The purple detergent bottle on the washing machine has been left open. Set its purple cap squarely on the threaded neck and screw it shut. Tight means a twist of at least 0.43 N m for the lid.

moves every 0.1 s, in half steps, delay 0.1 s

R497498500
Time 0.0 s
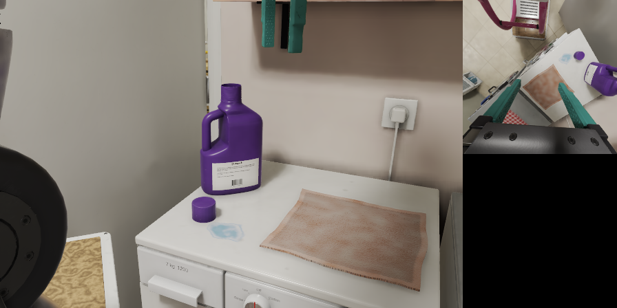C521 R516518400500600500467500594080e462429324

R493508508501496502500
R488522517504492502500
R479542532507482502500
R471564547511468504500
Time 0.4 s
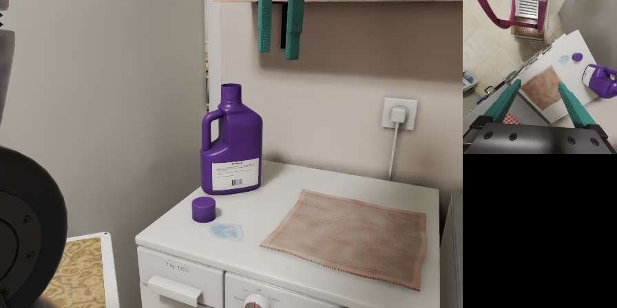C521 R513523404499600503460497592080e463429326

R468578556515458506500
R467582557518452506500
R468578553519450505500
R469574548522450503500
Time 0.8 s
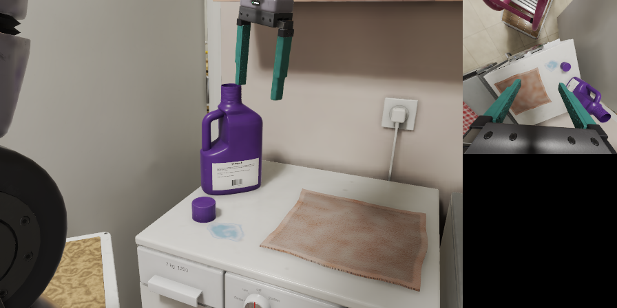C521 R507541416491599513432485572080e469432334

R472570545524450501500
R474568544524450501500
R472568542526450500500
R474566541527450496500
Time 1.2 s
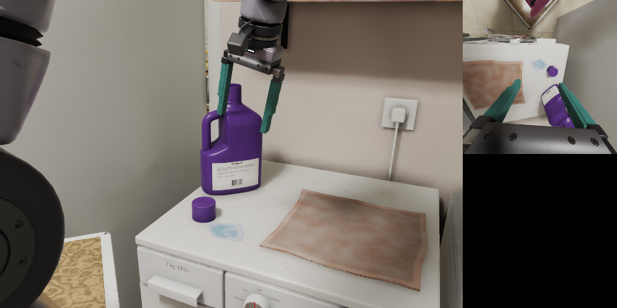C521 R501556426483595525411474538080e478437340

R476564540527452496500
R475566543529452495500
R474568544529454492500
R472568542529454492500
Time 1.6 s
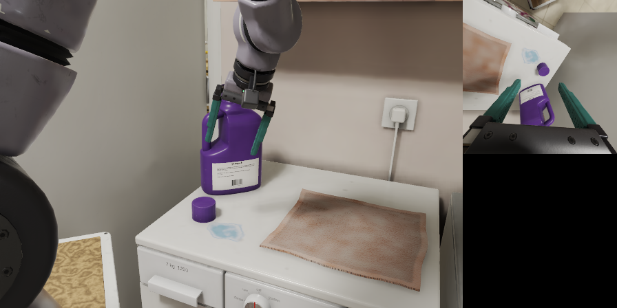C521 R497569434477591536404474504080e489442344

R472570545531454491500
R473574547532456489500
R470578549533458487500
R469584551532462485500
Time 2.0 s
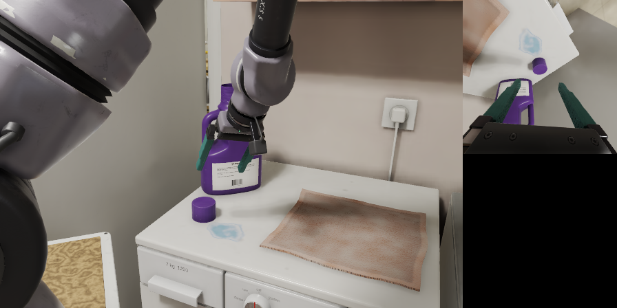C521 R490588445469582547408487462080e516463350

R469578545527470489500
R475566536519478492500
R484550525512486493500
R487534516
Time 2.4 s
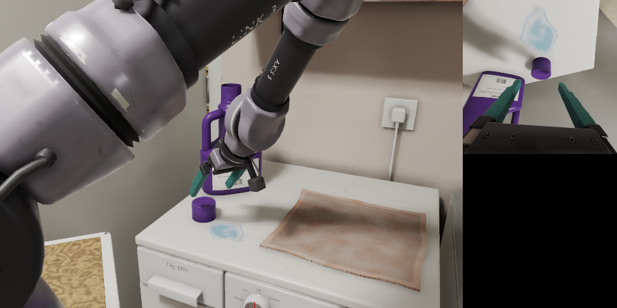C521 R485602454465577554416500446080e529483357

R492518506
R497504502500500500500
R499500498
R499498498
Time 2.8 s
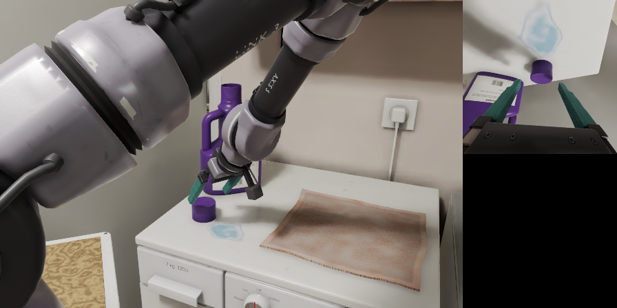C521 R484605455465577554416500445080e529485358

hold
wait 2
R497496500
hold
hold
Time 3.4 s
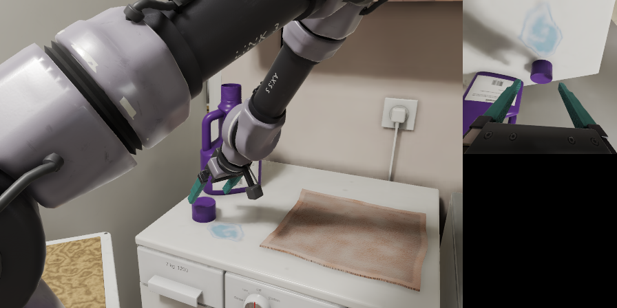C521 R484605455465577554416500445080e529485358

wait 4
R494510502
R488526507
R484542515
R482548519
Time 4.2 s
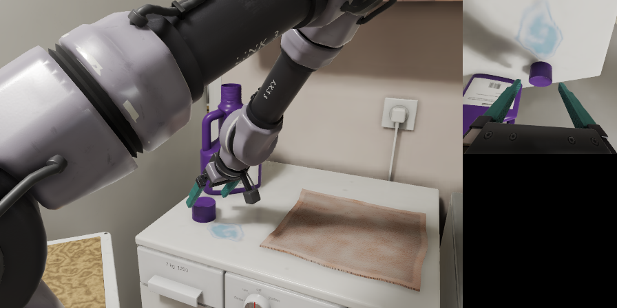C521 R483609456465577554416500445080e529487360

R485540517
R490526510
R495512504
hold
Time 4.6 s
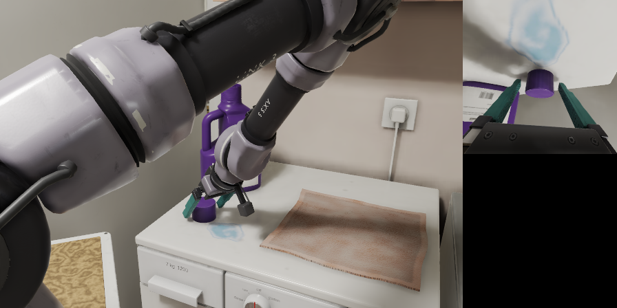C521 R480617459465577554416500445080e529495366

hold
hold
R500498500500500500460
R500498500500500500460
R499498498500500500460
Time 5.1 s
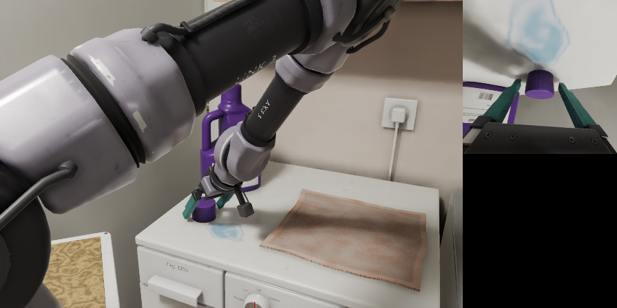C521 R480617459465577554416500445080e530496366

hold
R497496500500500500460
R497496500500500500490
R499486498500500500490
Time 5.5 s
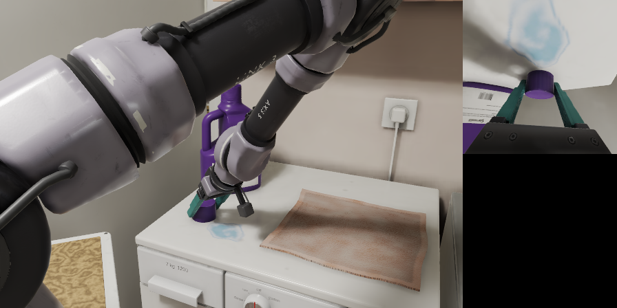C521 R480617459465577554416500445056e529496366

R499468498502500499490
R500442500503500500500
R500418500
R502400499502500503500
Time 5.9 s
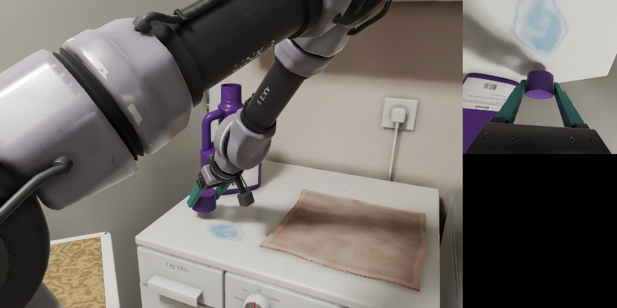C521 R481605459465576554416500445056e527487362

R503392500505500503500
R504390502505500503500
R505390503505500503500
R506390508507500505500e479442455
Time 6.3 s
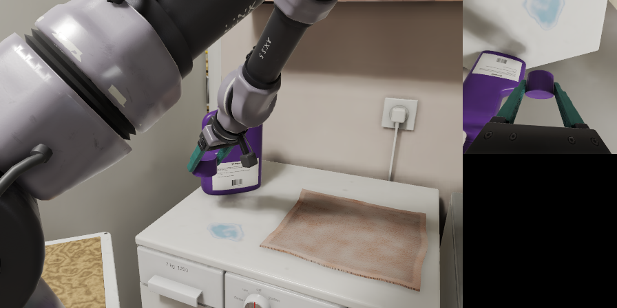C521 R482582460463573557416500446056e523472352

R507390509507500505500
R508390514507498505500
R511392520507500505500
R516394526509500505500
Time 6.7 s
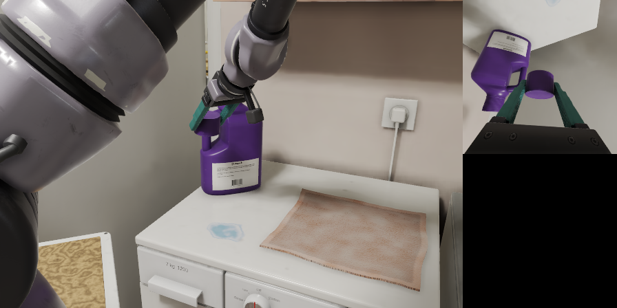C521 R484559463461569560416500445056e518461344

R516396533509500505500
R522406547507500505500
R526418564505500503500
R532440575505500503500
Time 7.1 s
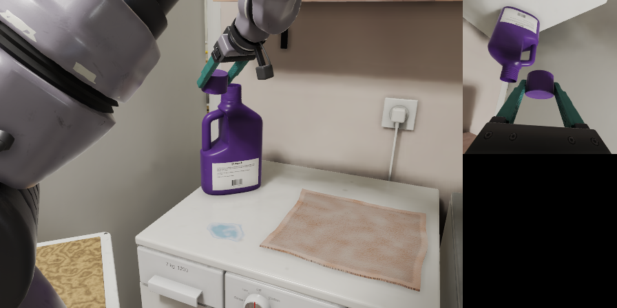C521 R489539473458565564416500445056e515458344

R535464582505500503500
R534484578505500503500
R527496566
R522498547503502500500
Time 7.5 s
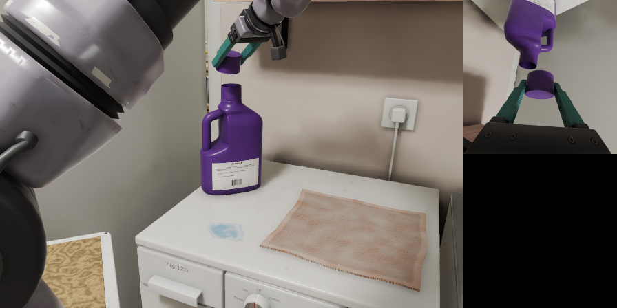C521 R496535489456562565417499445056e516466355

R514498530
R508498517
R501498507502500499500
hold
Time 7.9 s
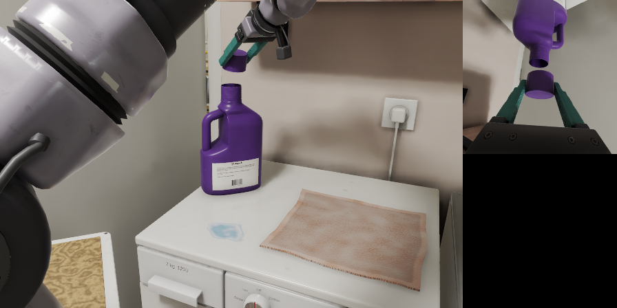C521 R499535494457562566416500446056e516469359

hold
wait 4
R497508502
R496520508
R496530514
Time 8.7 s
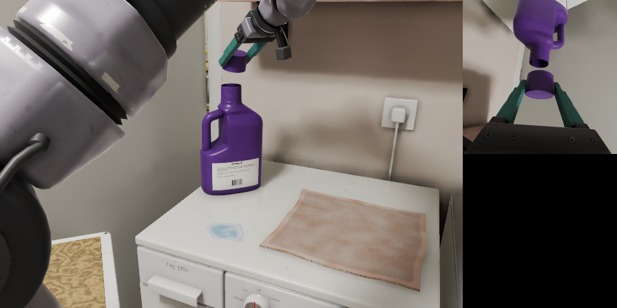C521 R498535494457561566416500445056e516469359

R497532515
R496530514
R493526511
R492518509
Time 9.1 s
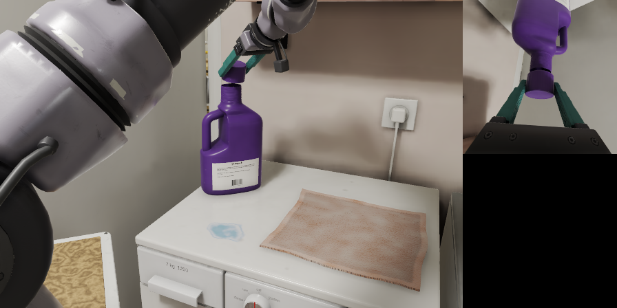C521 R498543497457561566416500445056e517474363

R492510509
R492502509
R492500506499500498500
R493504503493500495500
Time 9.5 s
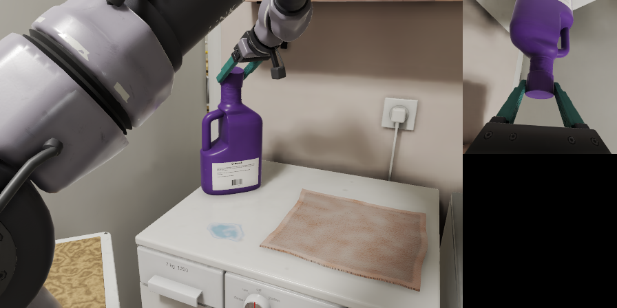C521 R497546500457562566416500445056e517476366

R494508502485500491500
R494508502480500488500
R496510501480500488500
R497510500484500490500
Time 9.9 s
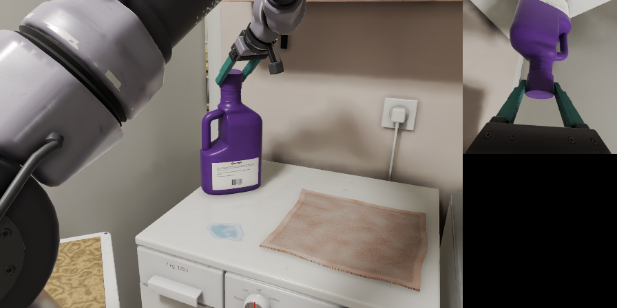C521 R496547500461570560416500445056e510474370

R499510498489500493500
R499504498
hold
hold
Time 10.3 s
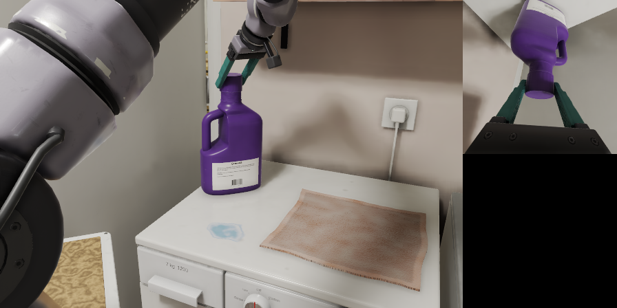C521 R496550500465577554416500445056e505473374

R497510500
R497522500
R497526500
R497522500502502499500
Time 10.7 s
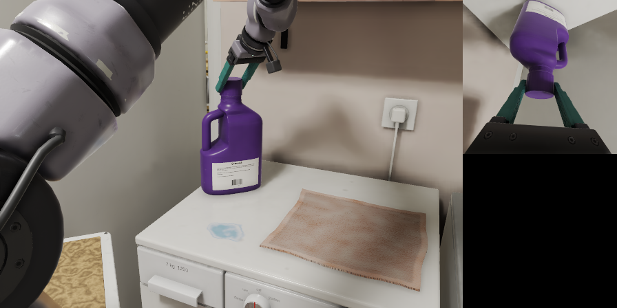C521 R496553500465577554416500445056e506474374

R499516498502514499500
R498510501500526500500
R500512503500544500500
R500512503500558500500
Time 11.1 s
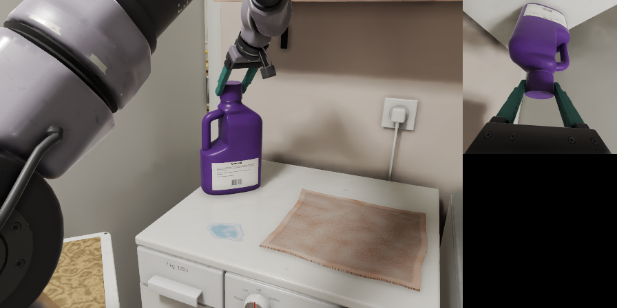C521 R497555500476577559407500462056e501469374

R502514503500568500500
R504514502499574498500
R506514501499572498500e348470537
R506512501500568500500e349492541
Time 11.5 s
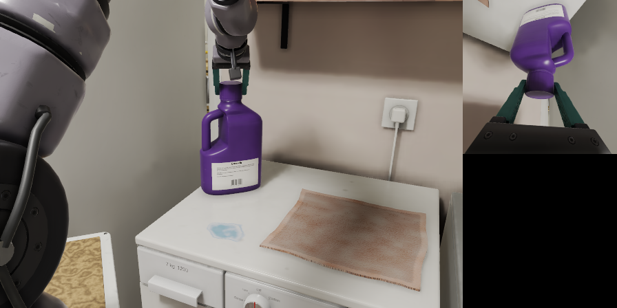C521 R497555500507577564401500512056e474458377

R507512499500568500500e350512546
R507512499499572498500e349532549
R507512497499576498500
R509510495499574498500
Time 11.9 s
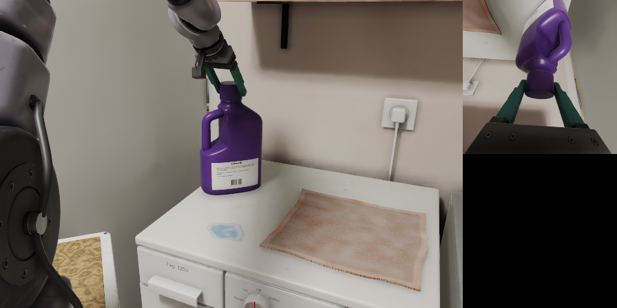C521 R498555500534577555415499553056e451460383

R509508495499568498500
R508506494499556498500
R506502495499542498500
R506500495500524500500
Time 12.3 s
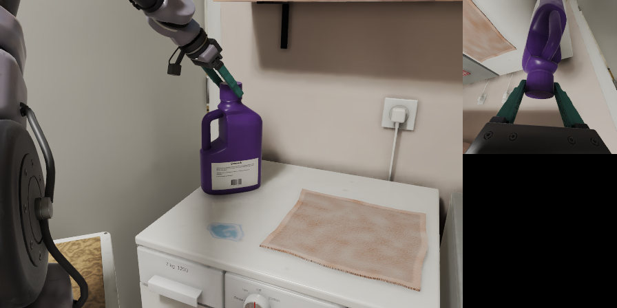C521 R499555500555577533449500586056e428476394

R505500496500510500500
hold
hold
R503500498500502500524
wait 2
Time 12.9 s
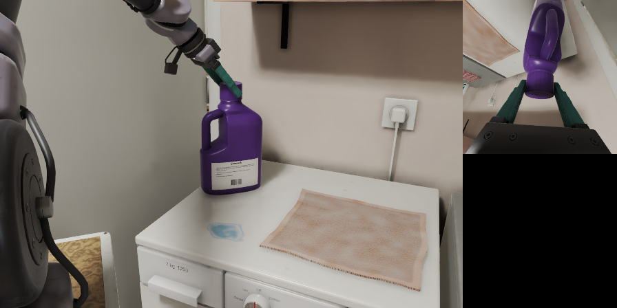C521 R499555500556577531452500588056e427477394

hold
hold
hold
R499494498500494500500
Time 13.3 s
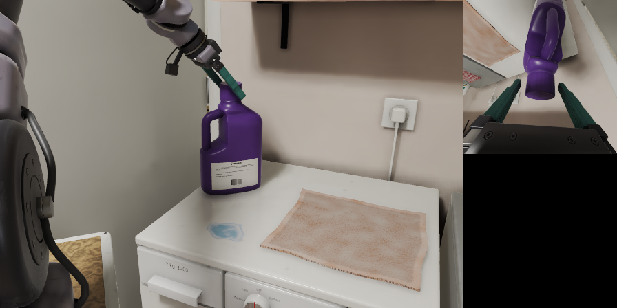C521 R499555500556577531453500588080e427478395

R499490498500478500500
R499488498500458500500
R497492500500438500500
R496494501500426500500
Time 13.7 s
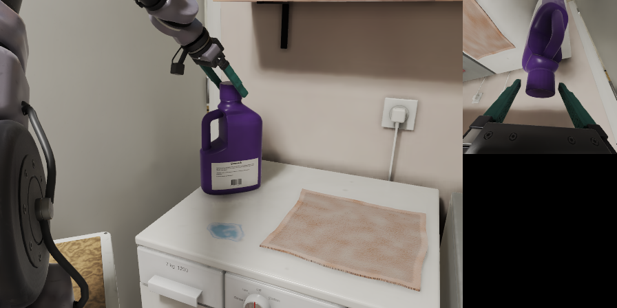C521 R499554500548577542434500576080e431471391

R494494499500428500500e626438453
R493494501501432502500e632458456
R493496501501434502500e642478460
R494494499500434500500e648494461
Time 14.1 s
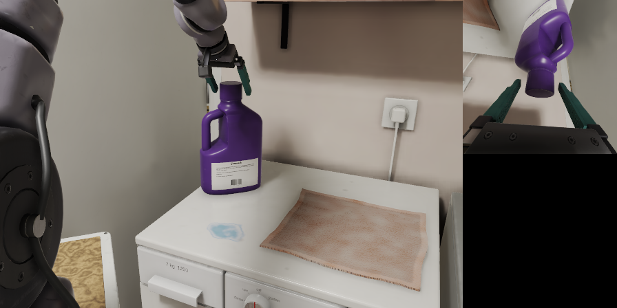C521 R498554501518577562404500527080e463458380

R494494499500432500500e646512465
R493496498500430503500e641532472
R493496498500426503500e639552479
R493494498500424503500e625568490
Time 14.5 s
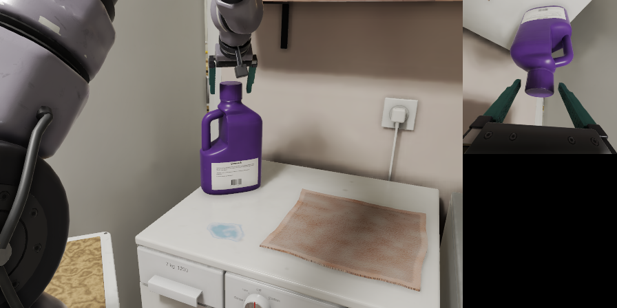C521 R497554501490577563401501483080e485460375

R498494497502436503500e590566500
R498496497502454503500e555552508
R495498497500476503500
R498498497
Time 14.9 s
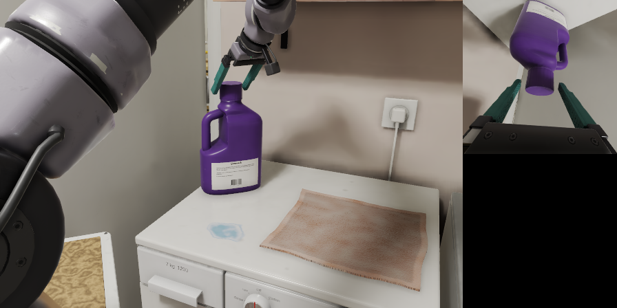C521 R496553500465576554416501445080e504472375

hold
R499498498
R499498498500500500460
R499498498500500500460
R499498498500500500460
hold
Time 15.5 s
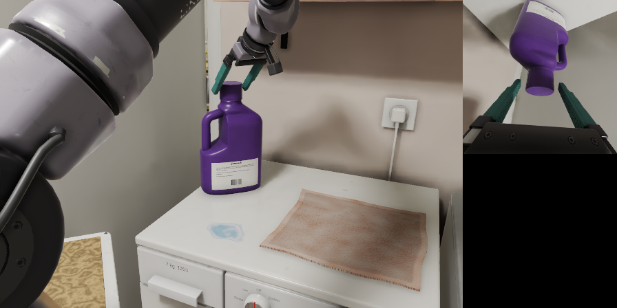C521 R496553500464576553417500444080e505474375

hold
R498498497502500499460
R497498500502502499490
R498504501499514498490
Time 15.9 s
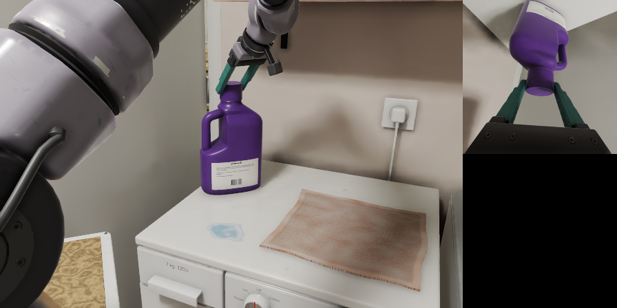C521 R496553500464576554417500445056e505474375

R498510501499528498490
R500514500499546498500
R501516502499560498500
R502518503496570498500
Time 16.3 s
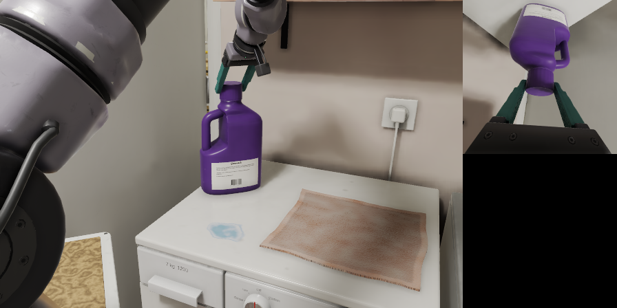C521 R497553500478577561406500467056e499468374

R504518502496574498500
R504518499497574500500e351474537
R506518498497572500500e352496542
R506518498497572500500e348516547
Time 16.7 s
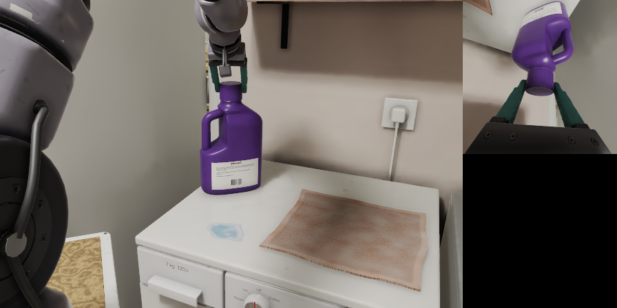C521 R497553500511577563402500518056e473458377

R509518498496576501500e348538553
R509516495496580501500e354562558
R509514495498576501500
R508514494497568500500
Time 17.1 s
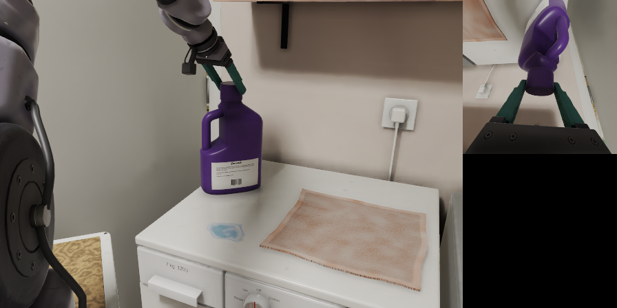C521 R498553500542577548425499566056e442463386

R506508495498552501500
R505504493500538500500
hold
R505504496498508501500
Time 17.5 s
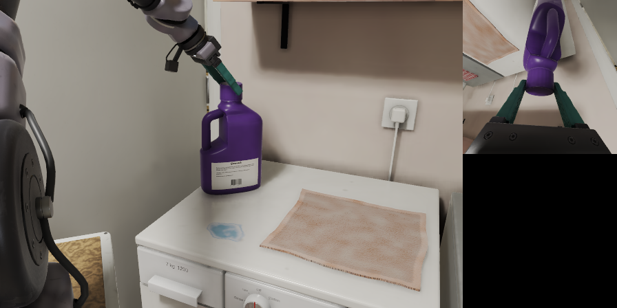C521 R499553500556577532451500587056e427476393

hold
hold
R505504496498500501524
hold
hold
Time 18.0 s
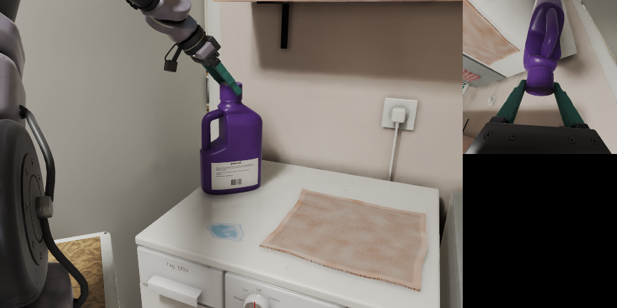C521 R499553500556577531452499588056e427477394

hold
hold
hold
R499496498502496499500
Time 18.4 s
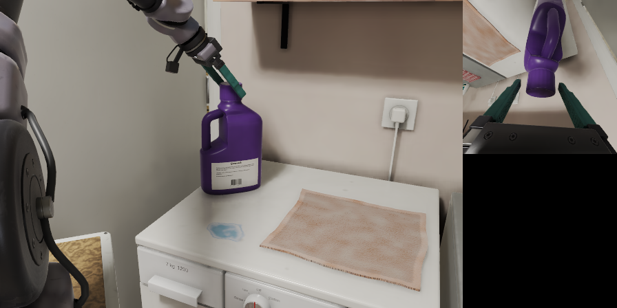C521 R499554500556577530452500588080e428477394

R497496500502482499500
R496496498500464500500
R499498498500442500500
R497498500500428500500
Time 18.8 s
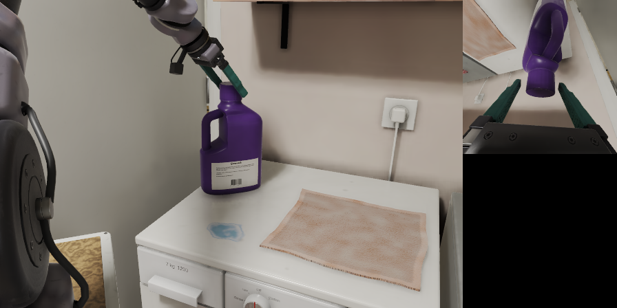C521 R499555500547577544431500573080e434468389

R496496501500426500500e623434453
R493494501500430500500e632454456
R493494501501432502500e643472458
R494494499501432502500e650490460
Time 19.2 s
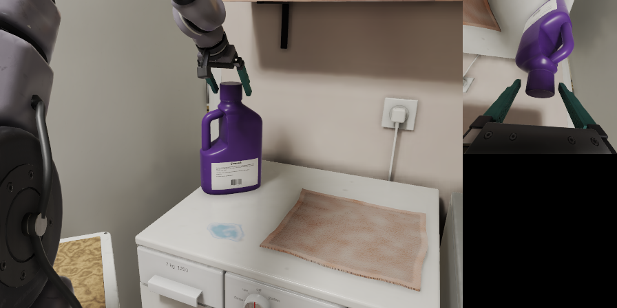C521 R498555501519577561404501529080e461458380

R494494499501432502500e648508464
R492494499500432503500
R492494499500428503500
R493496498501422502500
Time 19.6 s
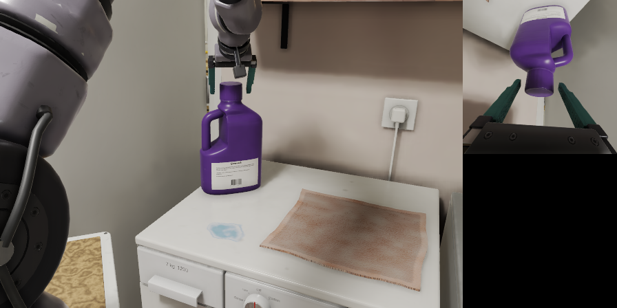C521 R496554501487577562402501478080e490463375

R496494495501432502500
R499496496501450502500
R495496497500472503500
hold
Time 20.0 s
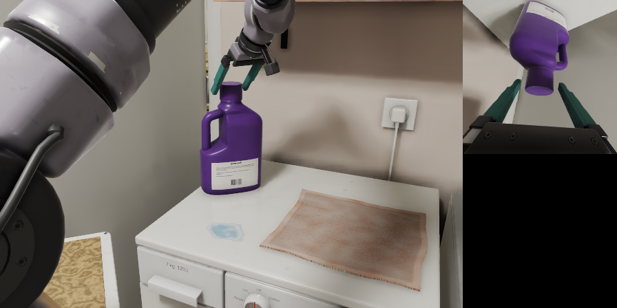C521 R496553500464577553417500444080e504473375

hold
R499500498
hold
R499498498
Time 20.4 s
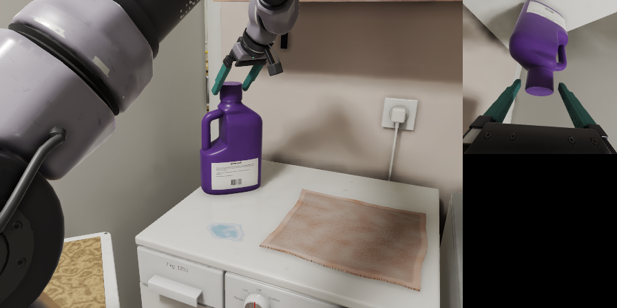C521 R496553500464577553417500444080e505474375

R499496498500500500460
R499496498500500500460
R498498497500500500460
hold
R497498500502500499460
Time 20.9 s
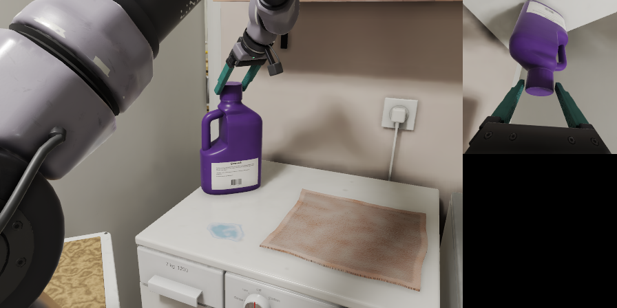C521 R496553500464577553417500444057e505474375

R497496500502500499490
R497502500500506500490
R498510501499522498490
R500520503498542497500
R500530503496560498500
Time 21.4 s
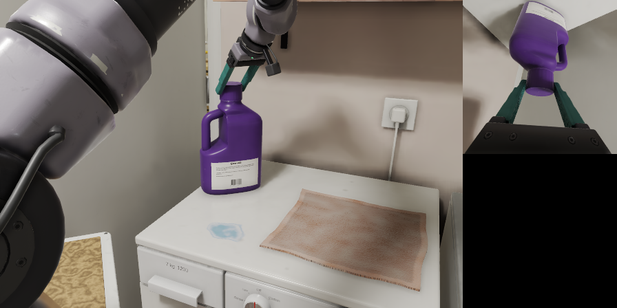C521 R496553500470577556412500453057e500469374

R502538503496572498500
R504544502493576498500
R504548502494570499500
R506548501493558501500
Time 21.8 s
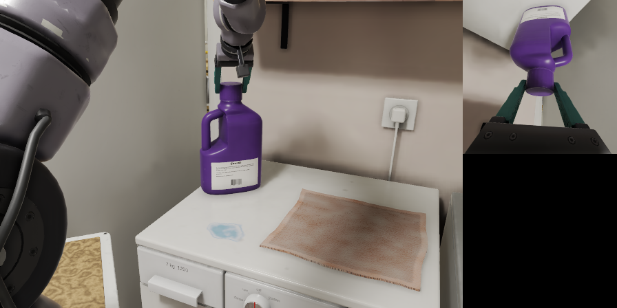C521 R497554501497577564400500495057e483460376

R506548501493540501500
R505548503493520501500
hold
hold
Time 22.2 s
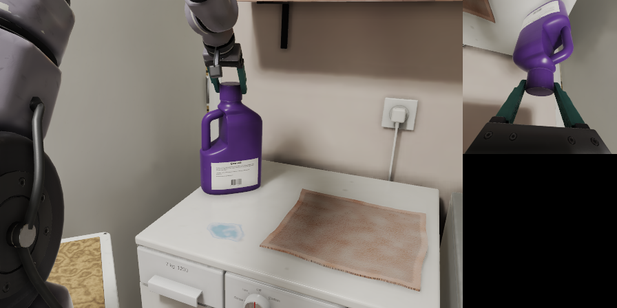C521 R497554500515577562403500525057e463458380

R506548501493510501500
R506550501493524501500
R508552501493546501500e406542549
R510554500493564503500e371568562
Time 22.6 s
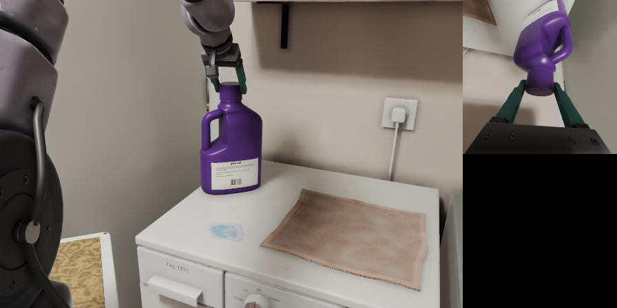C521 R498554500522577560407499535057e452460383

R512556498493582503500e349602574
R512554496493590503500e365626577
R510552490494574505500e416614562
R507552489495550507500e464584544
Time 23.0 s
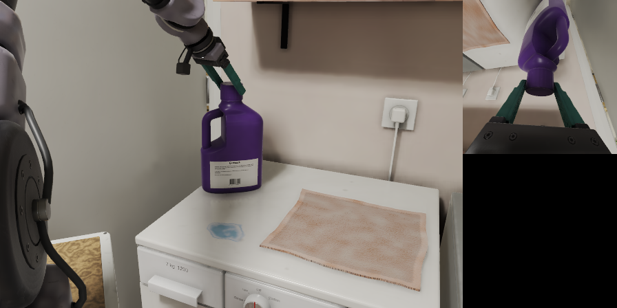C521 R499554501550577540439499579057e425477394

R504552489494528505500
R500552490
hold
hold
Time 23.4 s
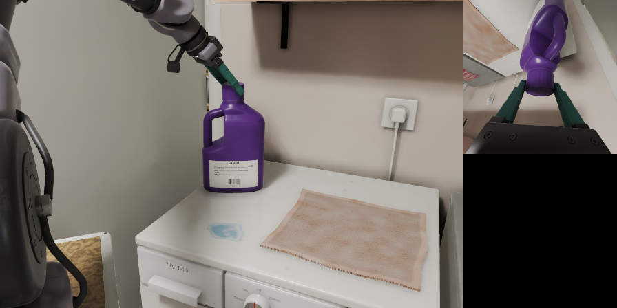C521 R500554500556576532451499587057e422482396

R498534494495504504500
R496518495497504502500
R498504497498504501500
R496494498499502498500
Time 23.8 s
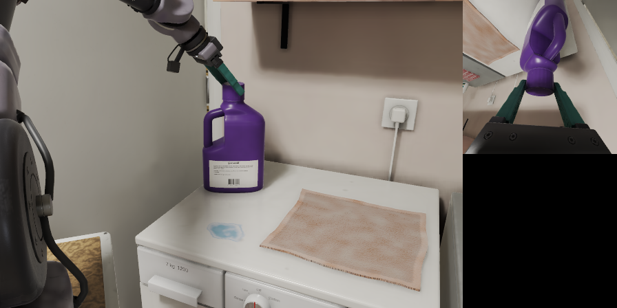C521 R500554500556576531452499588057e422482396

R497492500
hold
hold
R498492497
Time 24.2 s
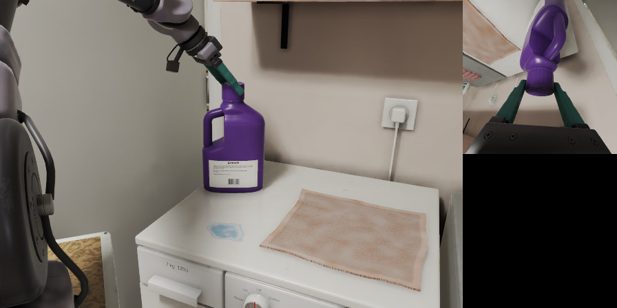C521 R500554501557577530453500588057e422482396

R498492497500500500523
hold
hold
hold
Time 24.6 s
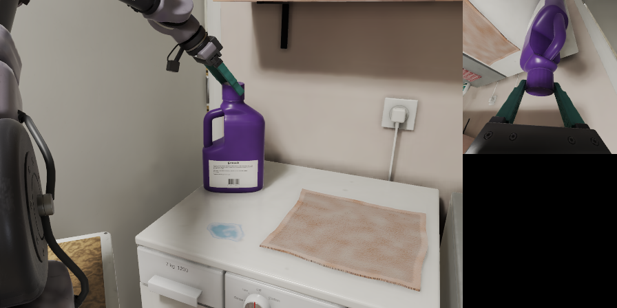C521 R500554500557577530453500588057e422482396

hold
hold
R499498496
R494490492500494500500
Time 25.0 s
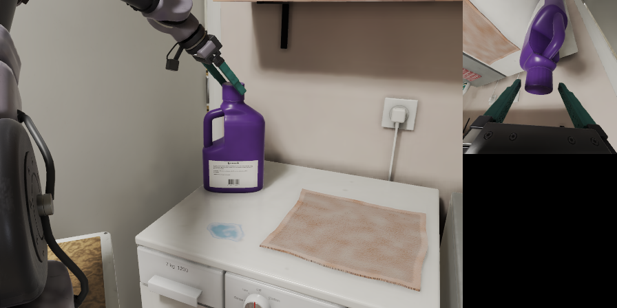C521 R500553500557577530453500588080e422482396

R485480484500488500500
R472470471500480500500
R462464462500474500500
R452460449500472500500
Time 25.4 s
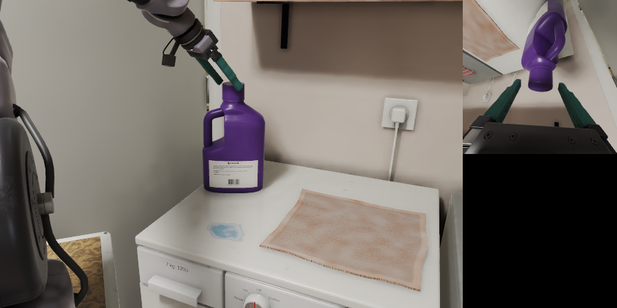C521 R494548496552576538441500581080e420471388

R448464442500472500500
R450470440500474500500
R458478444500478500500
R468486459500486500500
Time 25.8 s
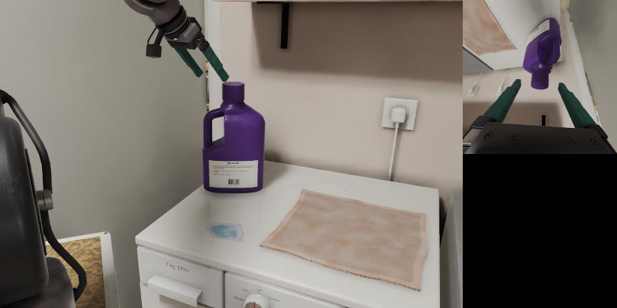C521 R485542485545576547428500569080e419458375

R479490473500492500500
R489494486
R495496494500498500500
R499498498
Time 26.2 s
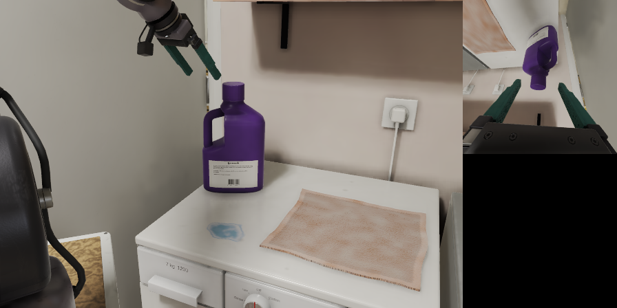C521 R481541480542576549424500565080e419451368

hold
hold
hold
hold
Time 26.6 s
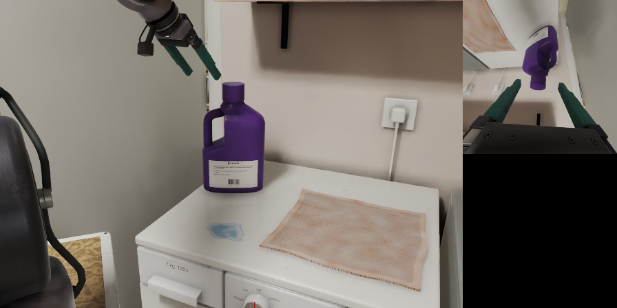C521 R482541480542576549424500565080e419451368

hold
hold
hold
hold
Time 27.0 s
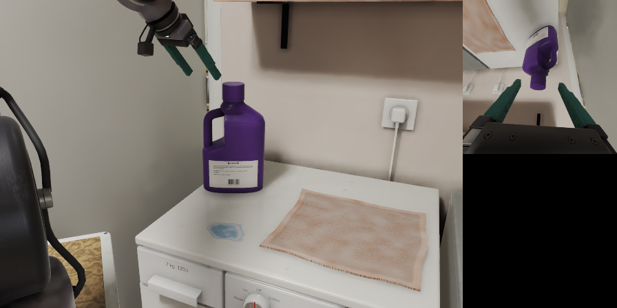C521 R482541480542576549424500565080e419451368

done
